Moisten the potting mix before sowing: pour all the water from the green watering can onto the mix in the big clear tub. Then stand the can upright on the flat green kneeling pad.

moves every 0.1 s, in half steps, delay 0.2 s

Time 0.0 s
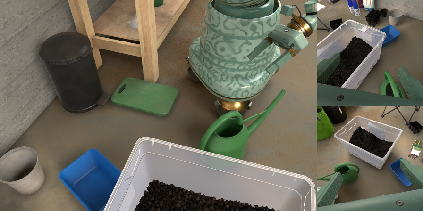C547 R475603475524560424408489462110e446533577 L567637417425557467484532593110e638581496

hold
L499502506499504498500
L498508511498508497496
R501498502 L492518521495516496500
R501498502 L487526532494526494500
L484530538491534494500
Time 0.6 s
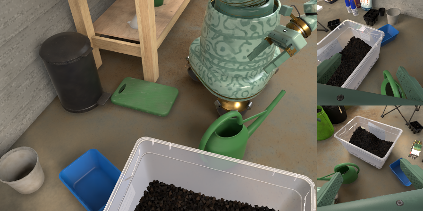C547 R475603475524560424408489462110e446533577 L566638418425558470489534593106e638581496

L486532542491536494496
L487532544491536494500
L487532544491536494500
L487534544490536495500e495516492
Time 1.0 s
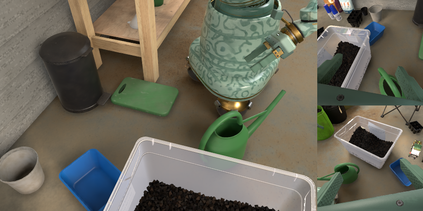C547 R475603475524560424408489462110e446533577 L563646428422561487517541590102e637584494

L490534544491536496495e494518490
L493534545491536496500e496514490
L495534544491536496500
L496536545491536496500
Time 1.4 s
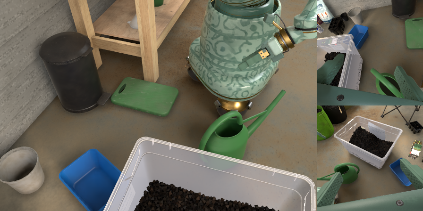C547 R475603475524560424408489462110e446533577 L561653436422562502538546580097e636587493

L497536544491536496496
L499536543491536496500
L500538540492536495500
L501538539492536495500e494518483
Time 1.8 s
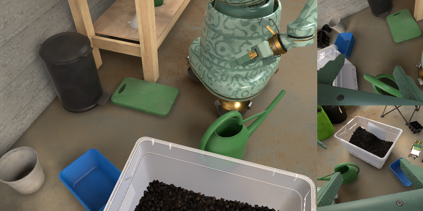C547 R475603475524560424408489462110e446533577 L560661446426565518559551563093e636589490

L503536538491538496496
L505536537492538498500
L505536537492538498500
L506536536492536498500
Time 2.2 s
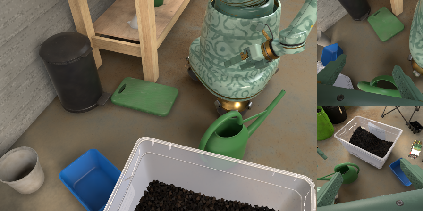C547 R475603475524560424408489462110e446533577 L560670456436569534576553537089e634594485

L507536533493536497496
L508536531493536497500e488520481
L509534530493536497500e488520484
L510534527492538498500e487520480
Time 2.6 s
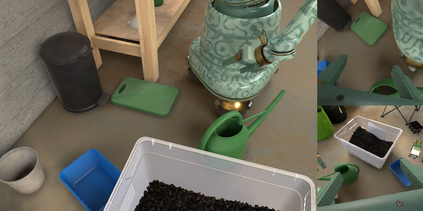C547 R475603475524560424408489462110e446533577 L561678462447571545583553515085e633597481

L511534524492538498496e487520475
L510534522493536497500e486520478
L511532521493536497500e484520479
L511532521494538499500e483520477
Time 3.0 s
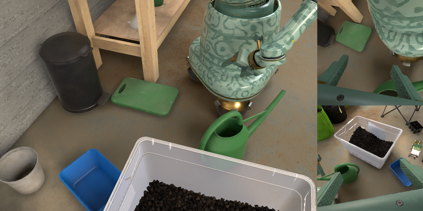C547 R475603475524560424408489462110e446533577 L564685468462575554584552488081e630601477

L511532517494538499495e482520476
L511530514495536496500e481520477
L510528512495536496500e480520480
L508522509496528498500
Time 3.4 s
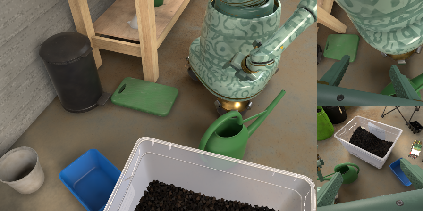C547 R475603475524560424408489462110e446533577 L566694472481578560577549460076e625607471

hold
hold
hold
L500502500500502500497
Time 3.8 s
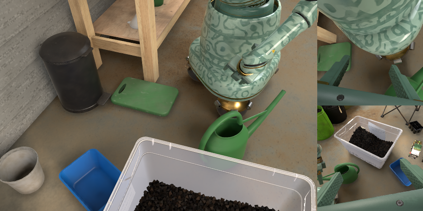C547 R475603475524560424408489462110e446533577 L567696473489579560572548450076e623609469

L505512504497516499497
L509522506496530498500
L510526505495536496500
L509526504496538498497
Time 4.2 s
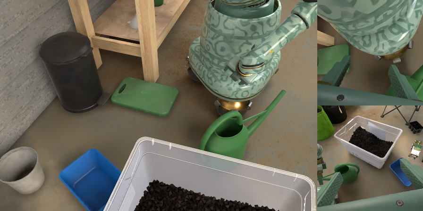C547 R475603475524560424408489462110e446533577 L568699474497580560566546441073e621611468

L508524502496538498500
L509522499495538496500
L508520497495538496500e472518489
L507518496495536496496e471518492
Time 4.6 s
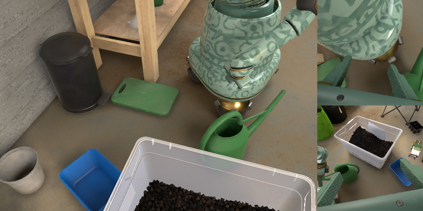C547 R475603475524560424408489462110e446533577 L570705474516582555547543423070e615615463

L505518492495536496500e470518490
L504518491497538495500
L501514490497538495500
L500512488497536495495
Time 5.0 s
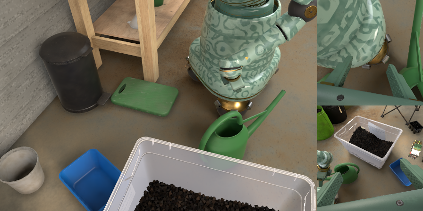C547 R475603475524560424408489462110e446533577 L571709473530583547528540412066e610618462

L499512487497536495500
L498510485497538495500
L496508483497538495500
L495506482497536495497
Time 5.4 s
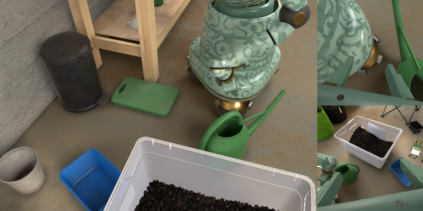C547 R475603475524560424408489462110e446533577 L571712470547582532500537407061e601622459

L493504481496536493500
L490502480496536493500
L489500479497536495500
L490500478498538494500
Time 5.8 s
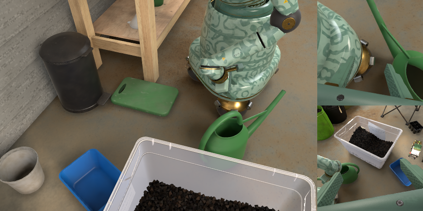C547 R475603475524560424408489462110e446533577 L569713466558580516476535409058e594624458

L489498479497538492500
L486496478497536492500
L483494477497536492500
L484494479497536492500
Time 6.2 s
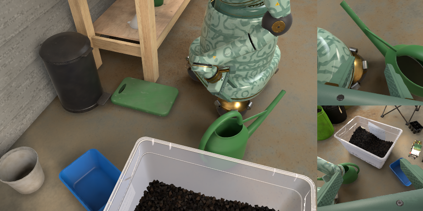C547 R475603475524560424408489462110e446533577 L567713461564577497454535419058e588626457

L484492479497538492500
L482490479497538492500
L482490479496536490500
L480490480496534490500
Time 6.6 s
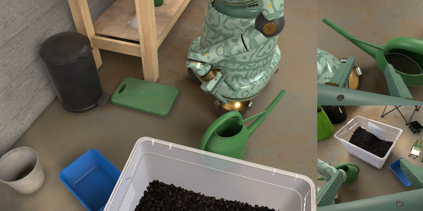C547 R475603475524560424408489462110e446533577 L563711456565573477435538434058e583627457

L482490483497530492500
L483490485497524495500
L489492490498516497500
L492496495498510497500
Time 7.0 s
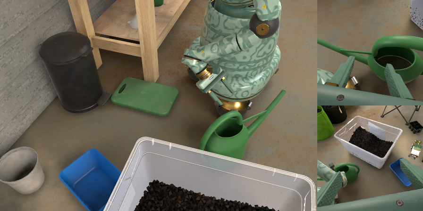C547 R475603475524560424408489462110e446533577 L559709452562568461424540449058e580628457

L496498498
hold
hold
hold
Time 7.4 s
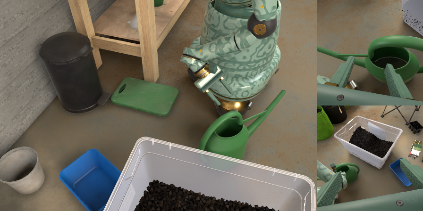C547 R475603475524560424408489462110e446533577 L558709451562567458423541452058e579628458

L523522481500502500500
L546546464
L552556460
L552556462
L547550466499500503500
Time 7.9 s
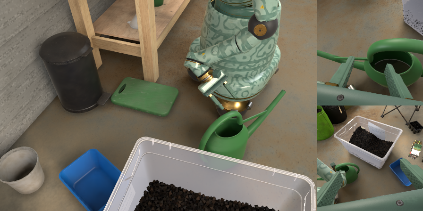C547 R475603475524560424408489462110e446533577 L562714447561566457422541453058e578627455

L539540473
L529530482
L519520488
L508508495
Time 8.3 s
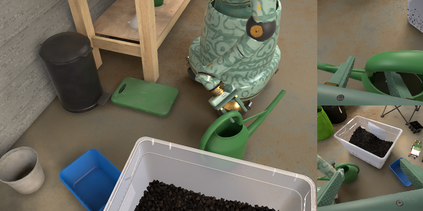C547 R475603475524560424408489462110e446533577 L573725440561566457422541452058e576627453

hold
L500500500
L502500499500500500460
L500500500500500500460
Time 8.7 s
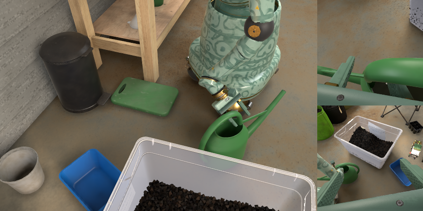C547 R475603475524560424408489462110e446533577 L575727438561567457422541453058e575627453

L500498500500500500460
L501498502500500500475
hold
hold
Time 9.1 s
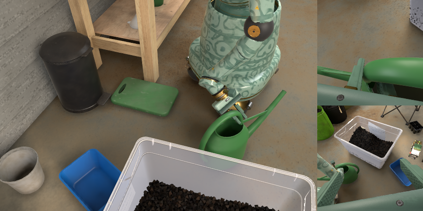C547 R475603475524560424408489462110e446533577 L575728438561566457422541453023e575627453

hold
hold
hold
hold
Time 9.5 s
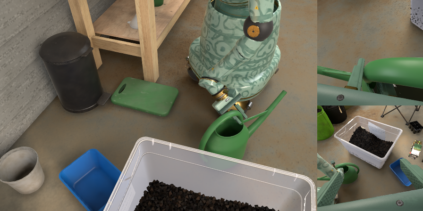C547 R475603475524560424408489462110e446533577 L575728438562566457423542453022e574627453

L496498500
hold
hold
L498498501
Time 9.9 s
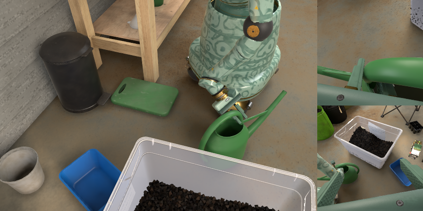C547 R475603475524560424408489462110e446533577 L575727438562566457423542453022e574627453

hold
L498496501
L501492502
L503482505499498503500
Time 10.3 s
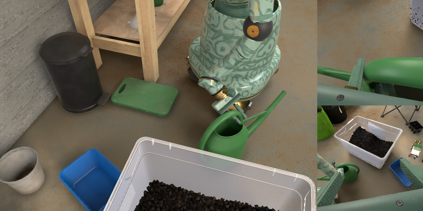C547 R475603475524560424408489462110e446533577 L575727438562566457423542453022e574627453

L508462505
L503446501
L486430485498508504500
L468416473499516506500
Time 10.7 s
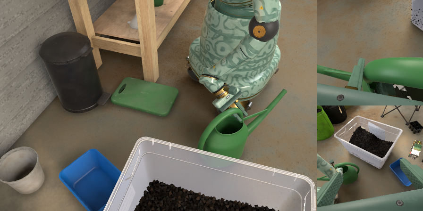C547 R475603475524560424408489462110e446533577 L576723439562566458423542452022e579626451

L455412462500522507500e540470451
L449414457501524509500
L446416456501526509500
L444416457501526509500
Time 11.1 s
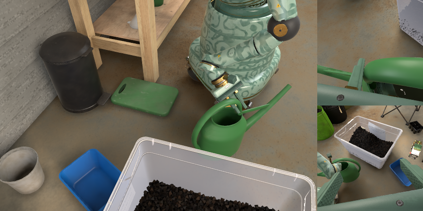C547 R475603475524560424408489462110e446533577 L568704433553570451415538463022e592619439

L443416458501526509500
L438416459499526510500
L439416460499526510500
L440414462500524512500
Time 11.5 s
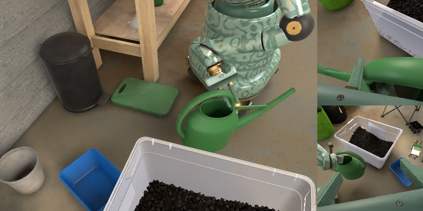C547 R475603475524560424408489462110e446533577 L557688425539573444408534480022e595614432

L440414462500524512500
L441416464501524509500
L440416462499522510500e484462453
L439414463498520511500
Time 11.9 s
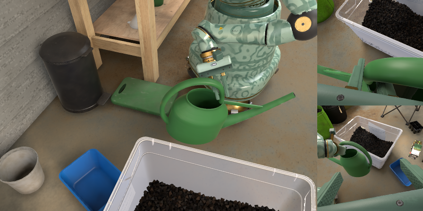C547 R475603475524560424408489462110e446533577 L543668415521576438404528501021e594606421

L438414461498518511500
L438416459498518511500
L436418455495516510500
L434424452495514510500
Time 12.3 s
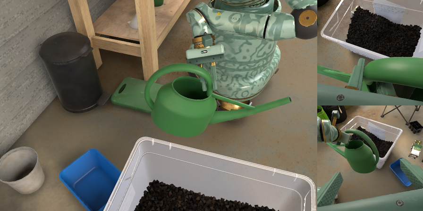C547 R475603475524560424408489462110e446533577 L531652408509576435404523514021e591600414

L430442445496510509500
L424456437494508509500
L422472433494506506500
L423484431495506508500
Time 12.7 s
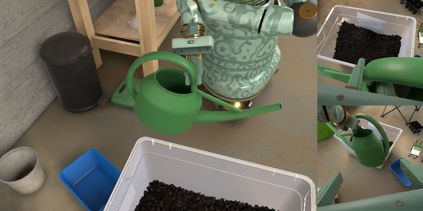C547 R475603475524560424408489462110e446533577 L514637395498573432405519524021e582595408

L425492427498504511500
L429496422498504511500
L433502424500506514500
L439504427501506516500
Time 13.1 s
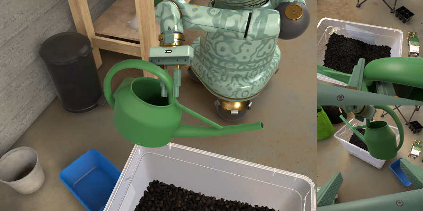C547 R475603475524560424408489462110e446533577 L499635381493570429405517526021e574595406

L449502438502504518500
L460502452502504518500
L475500468501504513500
L487496483501502509500
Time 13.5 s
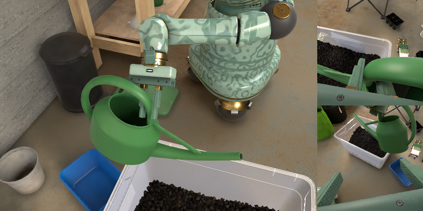C547 R475603475524560424408489462110e446533577 L486636365485569429405509529021e566593405

L493494493
hold
hold
L502496503502500506500
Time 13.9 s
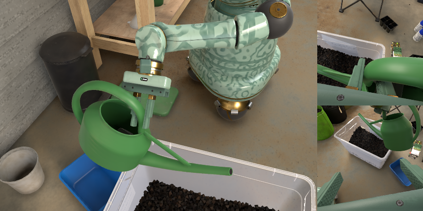C547 R475603475524560424408489462110e446533577 L482637360480568430405504531021e565593405

hold
hold
L501492502502500503500
hold
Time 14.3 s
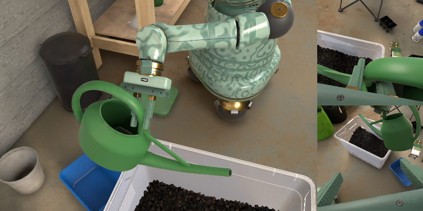C547 R475603475524560424408489462110e446533577 L482637360479568430405503531021e565593405

L501494502504500507500
L502500499505500508500
L501504494508498512500
L504510491511496517500
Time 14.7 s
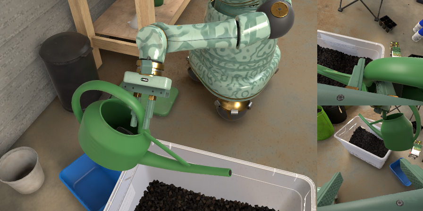C547 R475603475524560424408489462110e446533577 L482637360478569431405501531021e566592405

L505512490513496520500
L509514485516494521500
L514514481516494521500
L519516481516494521500
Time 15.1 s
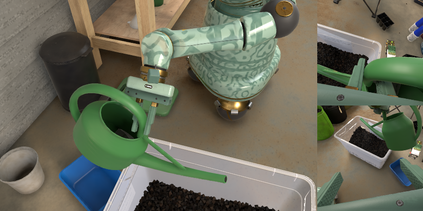C547 R475603475524560424408489462110e446533577 L482640358473571435405490529021e568592404

L527516478516492521500
L533514477517492523500
L539514475517492523500
L542512473515492524500
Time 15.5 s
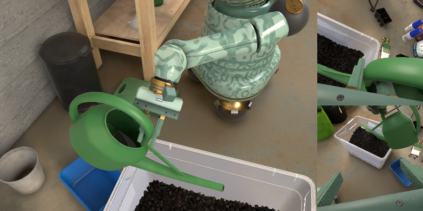C547 R475603475524560424408489462110e446533577 L486645353465574442406474523021e573590404

L547504473512492523500
L549496473511492524500
L555486467509490525500
L564474462509488525500
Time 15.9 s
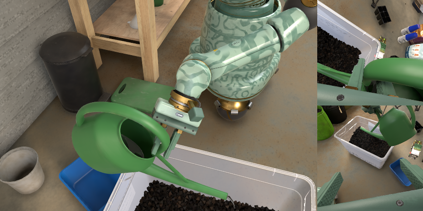C547 R475603475524560424408489462110e446533577 L495649347457573447410458515022e582586402

L558466465507488522500
L542468476504492517500
L526476486503494512500
L516480492503496512500
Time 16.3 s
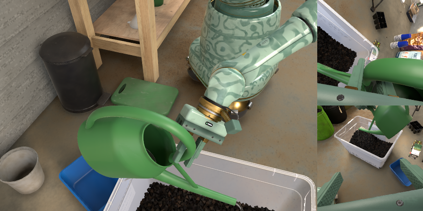C547 R475603475524560424408489462110e446533577 L508645338449568447418443505022e592574400

L510482494
L507484496504500510500
L508484495505498511500
L510484496
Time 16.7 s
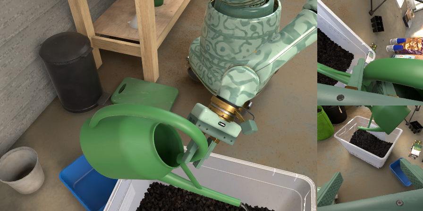C547 R475603475524560424408489462110e446533577 L511642336448567447420440503022e594570400

L508484497502498511500
L505484497502498511500
L503484498505498511500
L503486498
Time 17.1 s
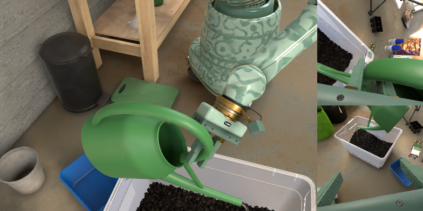C547 R475603475524560424408489462110e446533577 L513640335446566447422437502022e595567399

L502486496504498510500
L502486496502498511500
L503486498503498512500
L502488499
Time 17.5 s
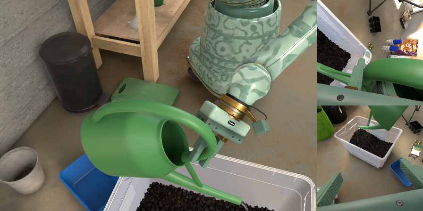C547 R475603475524560424408489462110e446533577 L514638335445565448424435500022e595564399

L501488497504500510500
L501488497504498510500
L499488498504498510500
L499490498504498510500
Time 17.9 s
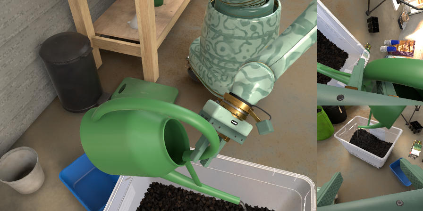C547 R475603475524560424408489462110e446533577 L515636334443564448426433499022e596562399

L499490498
L498492497504498510500
L496490498502498511500
L496490498502498511500
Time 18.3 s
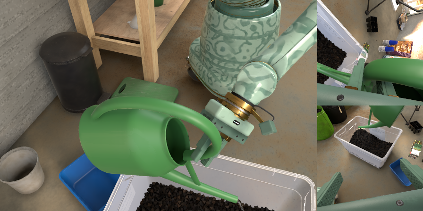C547 R475603475524560424408489462110e446533577 L515635334442563448428431497022e596561399

L499494498504498510500
L498492497505498511500
L498492497502498511500
L496492498502498511500
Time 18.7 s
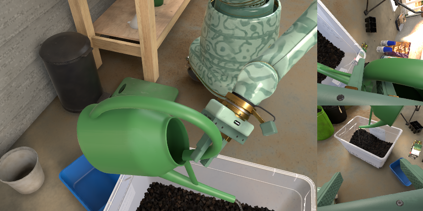C547 R475603475524560424408489462110e446533577 L515635333441562448430428494022e596562399

L499496498504498510500
L498494497504498510500
L498494497502496511500
L498494497
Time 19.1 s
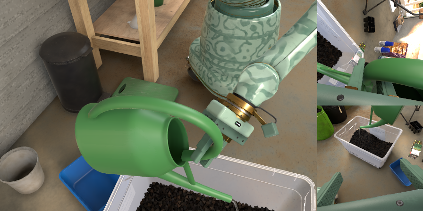C547 R475603475524560424408489462110e446533577 L515634332440560448433427493022e596563399

L501494497502498511500
L501492497502498511500
L502494496504496510500
L501494494504496510500
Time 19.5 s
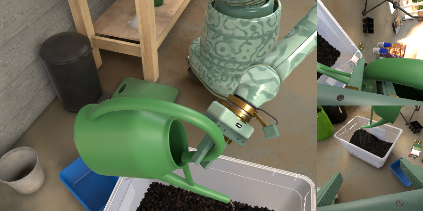C547 R475603475524560424408489462110e446533577 L515634331439558446435424491022e597565400

L501494494502496511500
L502496496502496511500
L504496495501496509500
L504494495501496509500
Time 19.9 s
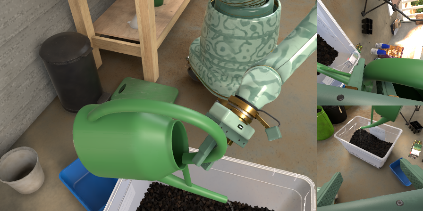C547 R475603475524560424408489462110e446533577 L516634330439557445438423488022e598567400

L504494495502496511500
L502494496
L503496498501498509500
L502494499
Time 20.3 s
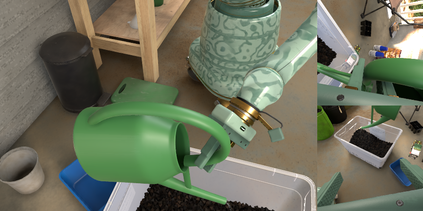C547 R475603475524560424408489462110e446533577 L516634329439556444440421486022e598568401

hold
hold
L500496500
hold
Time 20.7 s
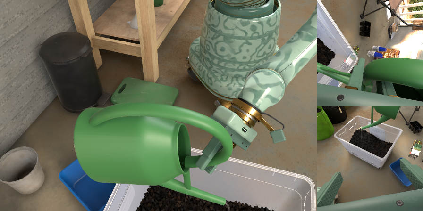C547 R475603475524560424408489462110e446533577 L517634328439555443441420485022e599569401

hold
hold
hold
hold
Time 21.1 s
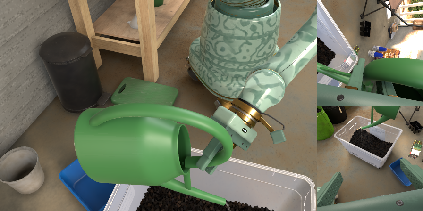C547 R475603475524560424408489462110e446533577 L517634328439555443441420485022e599569401

hold
hold
hold
hold
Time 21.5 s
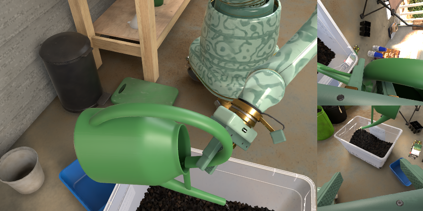C547 R475603475524560424408489462110e446533577 L517634328439555443441420485022e599569401

hold
hold
hold
hold
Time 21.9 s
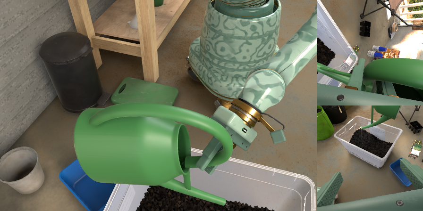C547 R475603475524560424408489462110e446533577 L517634328439555443441420485022e599569401

hold
hold
hold
hold
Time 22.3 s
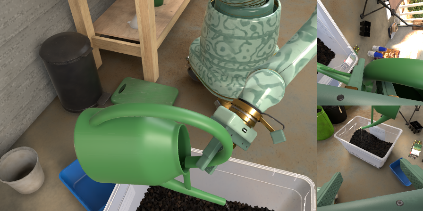C547 R475603475524560424408489462110e446533577 L517634328439555443441420485022e599569401

hold
hold
hold
hold
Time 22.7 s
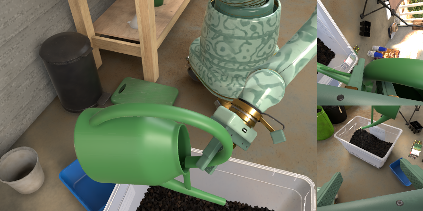C547 R475603475524560424408489462110e446533577 L517634328439555443441420485022e599569401

hold
hold
hold
hold
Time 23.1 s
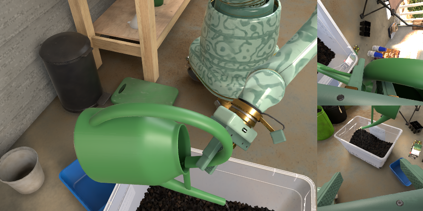C547 R475603475524560424408489462110e446533577 L517634328439555443441420485022e599569401

hold
hold
hold
hold
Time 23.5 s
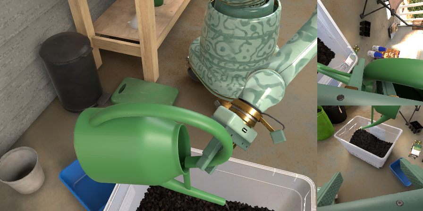C547 R475603475524560424408489462110e446533577 L517634328439555443441420485022e599569401

hold
hold
hold
hold
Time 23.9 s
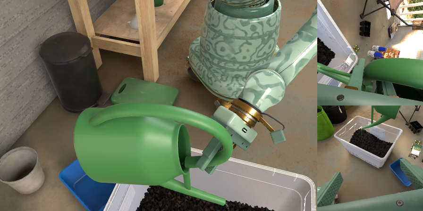C547 R475603475524560424408489462110e446533577 L517634328439555443441420485022e599569401

hold
hold
hold
hold
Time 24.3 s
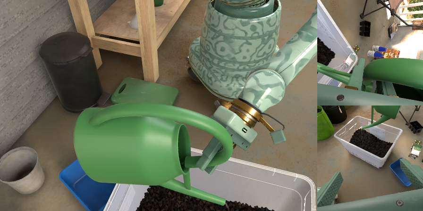C547 R475603475524560424408489462110e446533577 L517634328439555443441420485022e599569401

hold
hold
hold
L498494501500498504500
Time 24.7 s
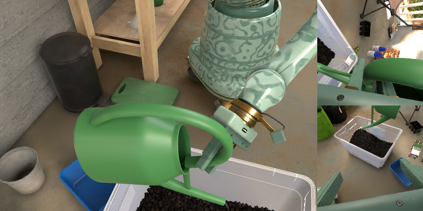C547 R475603475524560424408489462110e446533577 L517634328439555443441420485022e599569401

hold
hold
hold
hold
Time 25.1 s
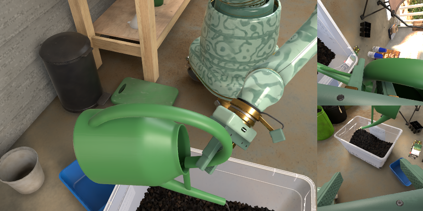C547 R475603475524560424408489462110e446533577 L517634328440555443441420485022e599569401

hold
hold
hold
hold
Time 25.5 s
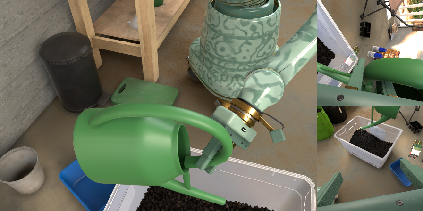C547 R475603475524560424408489462110e446533577 L517634328440555443441420485022e599569401

hold
hold
hold
hold
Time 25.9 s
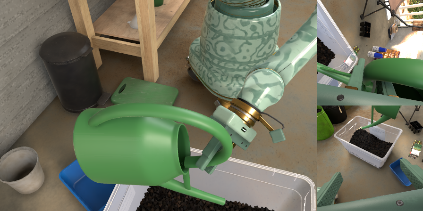C547 R475603475524560424408489462110e446533577 L517634328440555443441420485022e599569401

hold
hold
hold
hold
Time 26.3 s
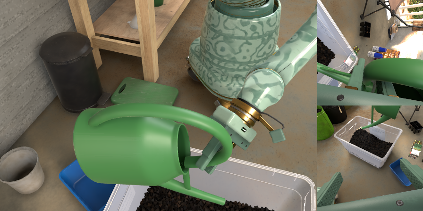C547 R475603475524560424408489462110e446533577 L517634328440555443441420485022e599569401

hold
hold
hold
hold
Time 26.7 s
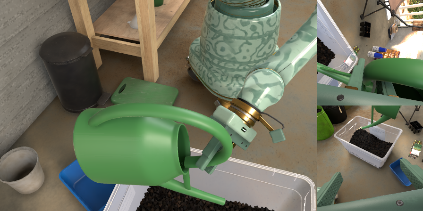C547 R475603475524560424408489462110e446533577 L517634328440555443441420485022e599569401

hold
hold
hold
hold
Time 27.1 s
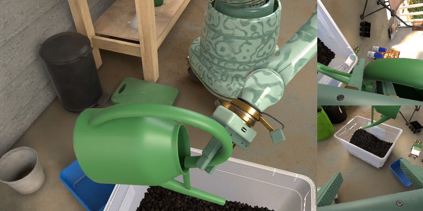C547 R475603475524560424408489462110e446533577 L517634328440555443441420485022e599569401

hold
L496496505501500509500
L493494507500500514500
L489492512500498522500
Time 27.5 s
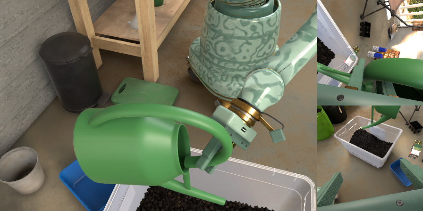C547 R475603475524560424408489462110e446533577 L517634328440555443441420485022e599569401

L488490515500496526500
L494490513499496532500
L501488509498494534500
L507492507499494532500
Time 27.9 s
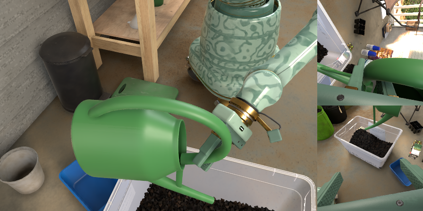C547 R475603475524560424408489462110e446533577 L515634330435548441451414485022e601578405

L506492510499496532500
L504496514500498533500
L499498517502502532500
L498498520500502531500
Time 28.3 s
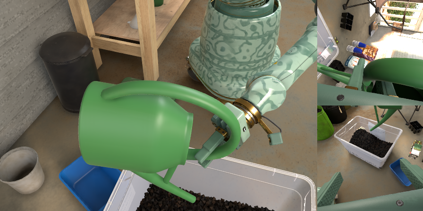C547 R475603475524560424408489462110e446533577 L515633332428532438471406485022e604591414

L497498521500502531500
L495498522503504531500
L494498525505504530500
L496496527505504530500
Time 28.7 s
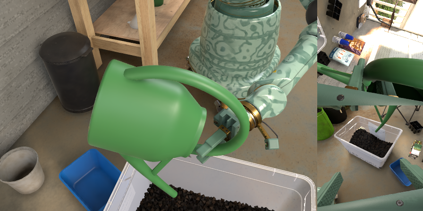C547 R475603475524560424408489462110e446533577 L515633336421514440494401484021e603601421

L496494524504504528500
L497494521503504524500
L497494518501504521500
L500494514502502515500
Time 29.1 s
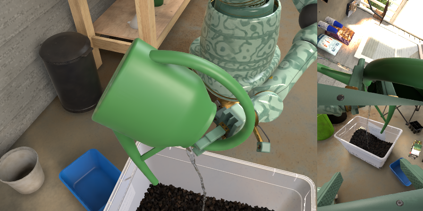C547 R475603475524560424408489462110e446533577 L514633341418501443511402482021e602604424

L500496507502500511500
L500496504502500506500
hold
hold
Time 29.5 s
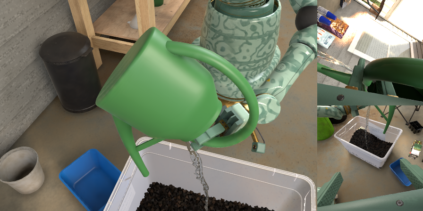C547 R475603475524560424408489462110e446533577 L514633344417494444521404480021e601607426

hold
hold
hold
hold
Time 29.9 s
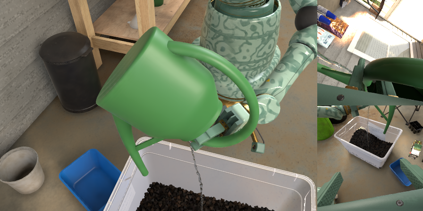C547 R475603475524560424408489462110e446533577 L514633344417494444521404480021e601607426

hold
hold
hold
hold
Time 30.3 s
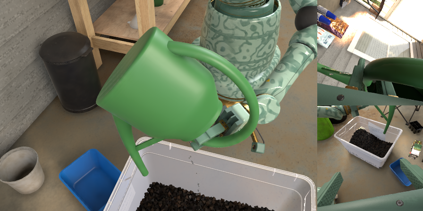C547 R475603475524560424408489462110e446533577 L514633344417494444521404480021e601607426

L503494501
hold
hold
hold
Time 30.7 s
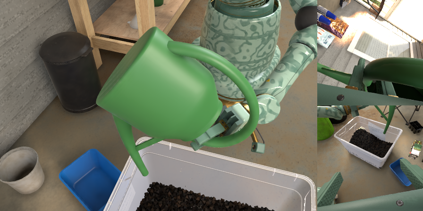C547 R475603475524560424408489462110e446533577 L514633344417494444521404480021e601606426

hold
L501494502
hold
hold
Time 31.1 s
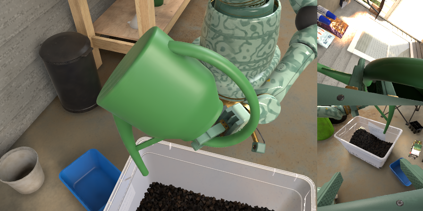C547 R475603475524560424408489462110e446533577 L514633344417494444521404480021e601606426

hold
hold
hold
hold
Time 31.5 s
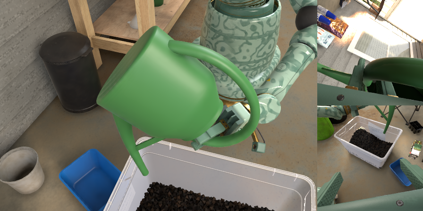C547 R475603475524560424408489462110e446533577 L514633344417494444521404480021e601606426

hold
hold
hold
hold
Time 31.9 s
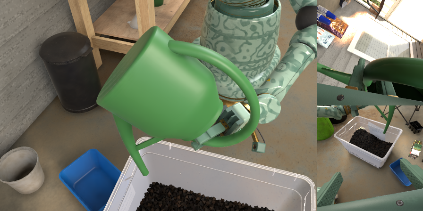C547 R475603475524560424408489462110e446533577 L514633344417494444521404480021e601606426

hold
hold
hold
hold
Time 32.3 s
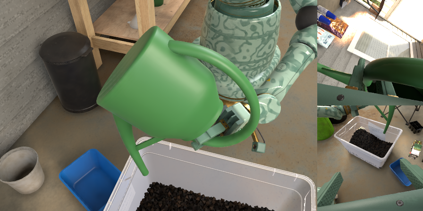C547 R475603475524560424408489462110e446533577 L514633344417494444521404480021e601606426

hold
hold
hold
hold
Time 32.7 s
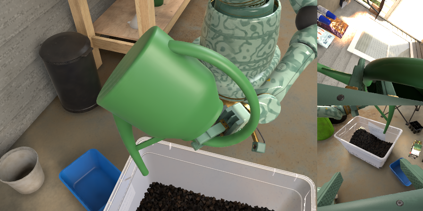C547 R475603475524560424408489462110e446533577 L514633344417494444521404480021e601606426

hold
hold
hold
hold
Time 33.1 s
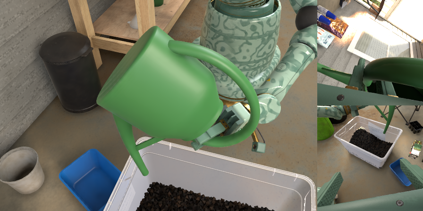C547 R475603475524560424408489462110e446533577 L514633344417494444521404480021e601606426

hold
hold
hold
hold
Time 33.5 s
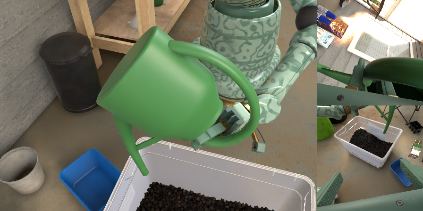C547 R475603475524560424408489462110e446533577 L514633344417494444521404480021e601606426

hold
hold
hold
hold
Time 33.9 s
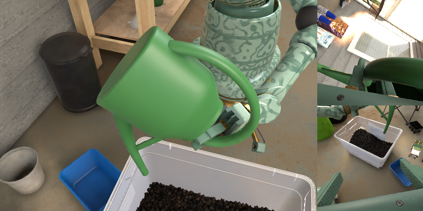C547 R475603475524560424408489462110e446533577 L514633344417494444521404480021e601606426

Le495508508
Le491518515
Le488522519
Le487522520
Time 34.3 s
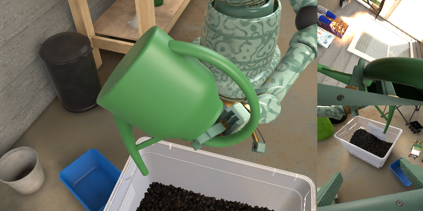C547 R475603475524560424408489462110e446533577 L514633344417494444520404480021e601608427

L499496503499500503500e488518519
L497496514498504501500e497510514
L493494530496508498500e511500510
L488494555493516493500e527492509
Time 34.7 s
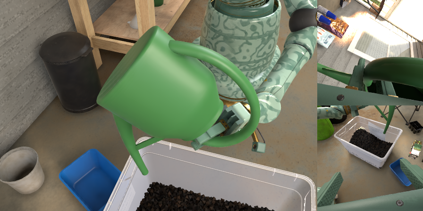C547 R475603475524560424408489462110e446533577 L514633344417494445520404480021e599611430

L483496577489524490500e539484509
L480496591488528489500e540480508
L478494599489528486500e542476506
L478494604488530484500e540472503
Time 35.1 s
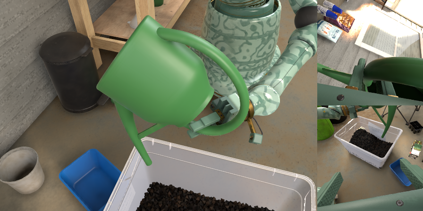C547 R475603475524560424408489462110e446533577 L511633355411498455511402484021e605609432

L478496604486530485500e535470499
L481498604488528484500e533466496
L482500606487526483500e530464491
L484506602485524481500e523468488
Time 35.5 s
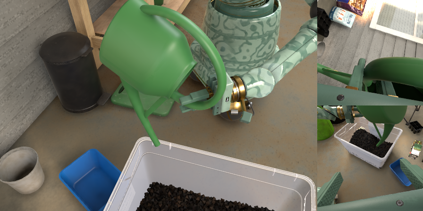C547 R475603475524560424408489462110e446533577 L506633380403509476492400496021e616601432

L487516598485524481500e515472486
L490526589484522482500e506478484
L492536581481520481500e498484482
L492542576481518481500e490490480
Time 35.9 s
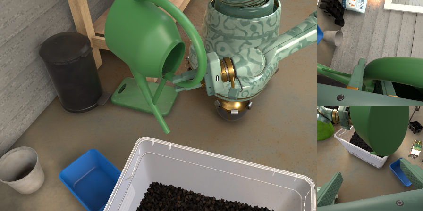C547 R475603475524560424408489462110e446533577 L503636401403524491475404512021e619594428

L490542577479518482500e484494479
L488542581479518482500e477500479
L486544587477518482500e469502470
L482544599472520482500e456506464
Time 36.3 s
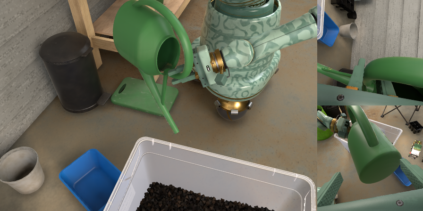C547 R475603475524560424408489462110e446533577 L501646418407538498464413532021e616593425

L480536598471520488500e452516473
L484534591476520489500e455526488
L486534587476520489500e458534501
L484532586476522492500e459540510
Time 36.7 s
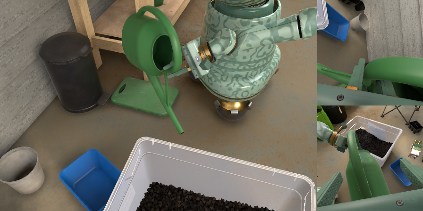C547 R475603475524560424408489462110e446533577 L498656436413549499459428555021e607596419

L483530585476522492500e460546519
L483528582476520492500e458546524
L482526580477522493500e459544529
L480524577478522495500e460542530
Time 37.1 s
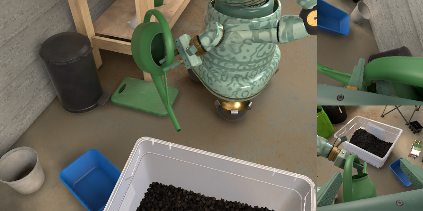C547 R475603475524560424408489462110e446533577 L495664455418557500463446576021e597606423

L479522575476522496500e459542533
L480522572477522498500e458538534
L478520571477524498500e458532534
L479520568478524500500e458528534
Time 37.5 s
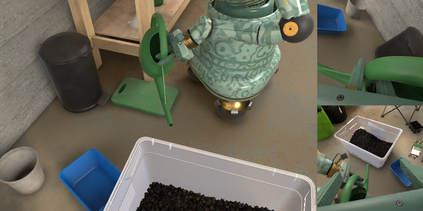C547 R475603475524560424408489462110e446533577 L491669469420560500473464589020e590614429

L479520568478524500500e458526534
L480522565478524500500e455524533
L478520562478524500500e454520532
L479522561479524501500e456518531
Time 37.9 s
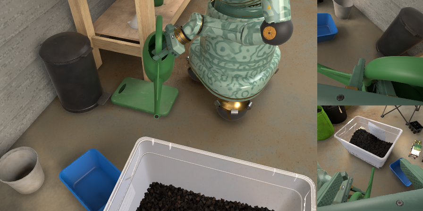C547 R475603475524560424408489462110e446533577 L486675484421562501489484598020e581621437

L481524560478526502500e457514530
L483528556478526502500e457512530
L482530554479526504500e457510530
L487536554480526506500e460508530
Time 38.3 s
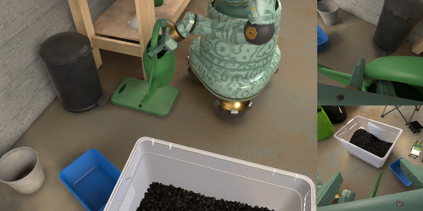C547 R475603475524560424408489462110e446533577 L481681497421561503508504600020e571625445

L487540551478526507500e461506532
L490544547481528507500e462504534
L492550543481528507500e463504535
L494562539481528507500
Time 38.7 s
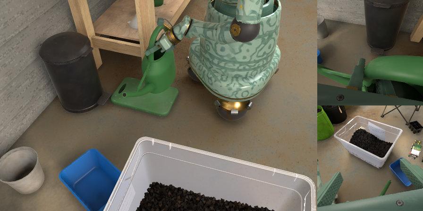C547 R475603475524560424408489462110e446533577 L477689509419558508526524594020e562627453

L499574536483526506500
L507580526487520501500
L513580517491512496500
L509564504
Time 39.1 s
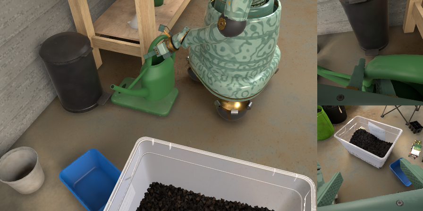C547 R475603475524560424408489462110e446533577 L475703518417553517542539582020e554628463

L504542495501498497500
L500528496
L497518499
L498512501
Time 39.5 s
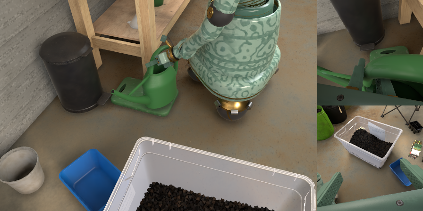C547 R475603475524560424408489462110e446533577 L476717519418554520546541579020e546626481

L500506500e490492530
L499502498e494498506
L499500498e498498501
Le501498502
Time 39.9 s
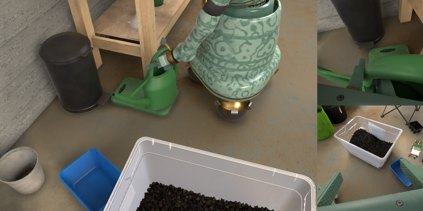C547 R475603475524560424408489462110e446533577 L476719519418554520546541579020e544624489

hold
L502500499499500498500
Le501500497
hold
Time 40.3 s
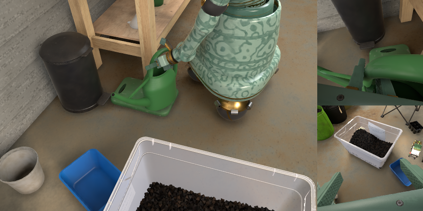C547 R475603475524560424408489462110e446533577 L476719519418554520546541579020e544624489

hold
L501500502500500500538
hold
hold
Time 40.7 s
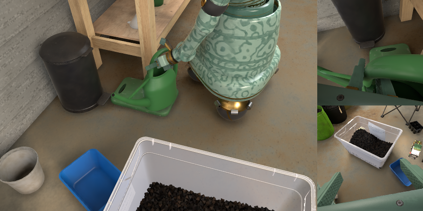C547 R475603475524560424408489462110e446533577 L476720519419555519546541578020e544624489

hold
L506502501499500498500e503506486
L519498500501500497500e521520439
L525484494500500500500e539526412
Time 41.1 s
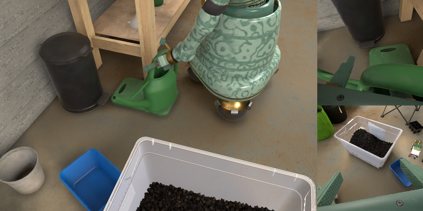C547 R475603475524560424408489462110e446533577 L476720519419555519547541578058e544624488

L530470488
L551460487
L563454484
L561454485
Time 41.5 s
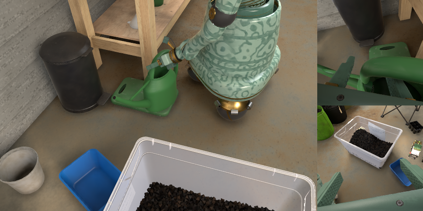C547 R475603475524560424408489462110e446533577 L481717518419556519547541578058e551628474

L547464489
L526482493
L508494497
hold
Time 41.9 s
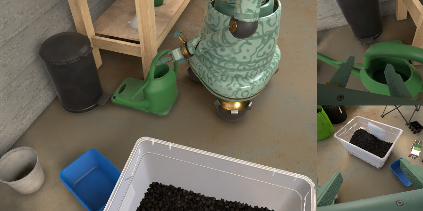C547 R475603475524560424408489462110e446533577 L494708515419556519547541578058e566629458

hold
hold
hold
L500502500
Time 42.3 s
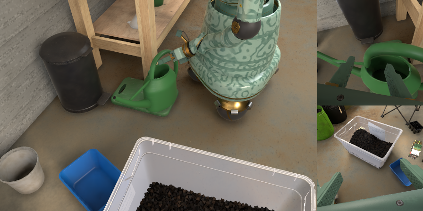C547 R475603475524560424408489462110e446533577 L494707515419555519547541578058e566629458

hold
hold
hold
hold
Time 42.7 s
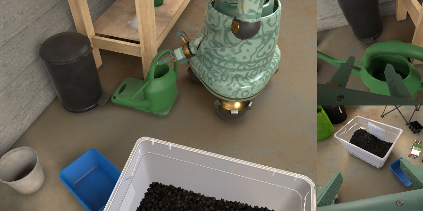C547 R475603475524560424408489462110e446533577 L494708515419555519547541578058e566629459

hold
hold
hold
hold
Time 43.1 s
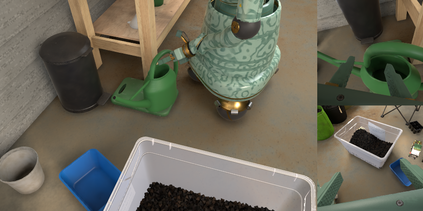C547 R475603475524560424408489462110e446533577 L494708515419555519547541578058e566629459

hold
hold
hold
hold
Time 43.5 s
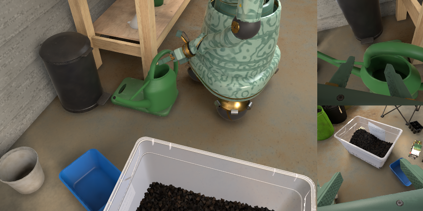C547 R475603475524560424408489462110e446533577 L494708515419555519547541578058e566629459

hold
hold
hold
hold
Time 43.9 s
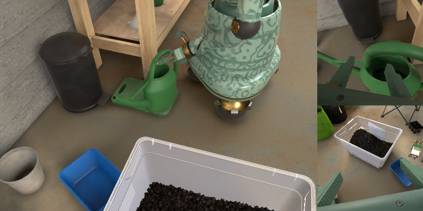C547 R475603475524560424408489462110e446533577 L494708515419555519547541578058e566629459

done
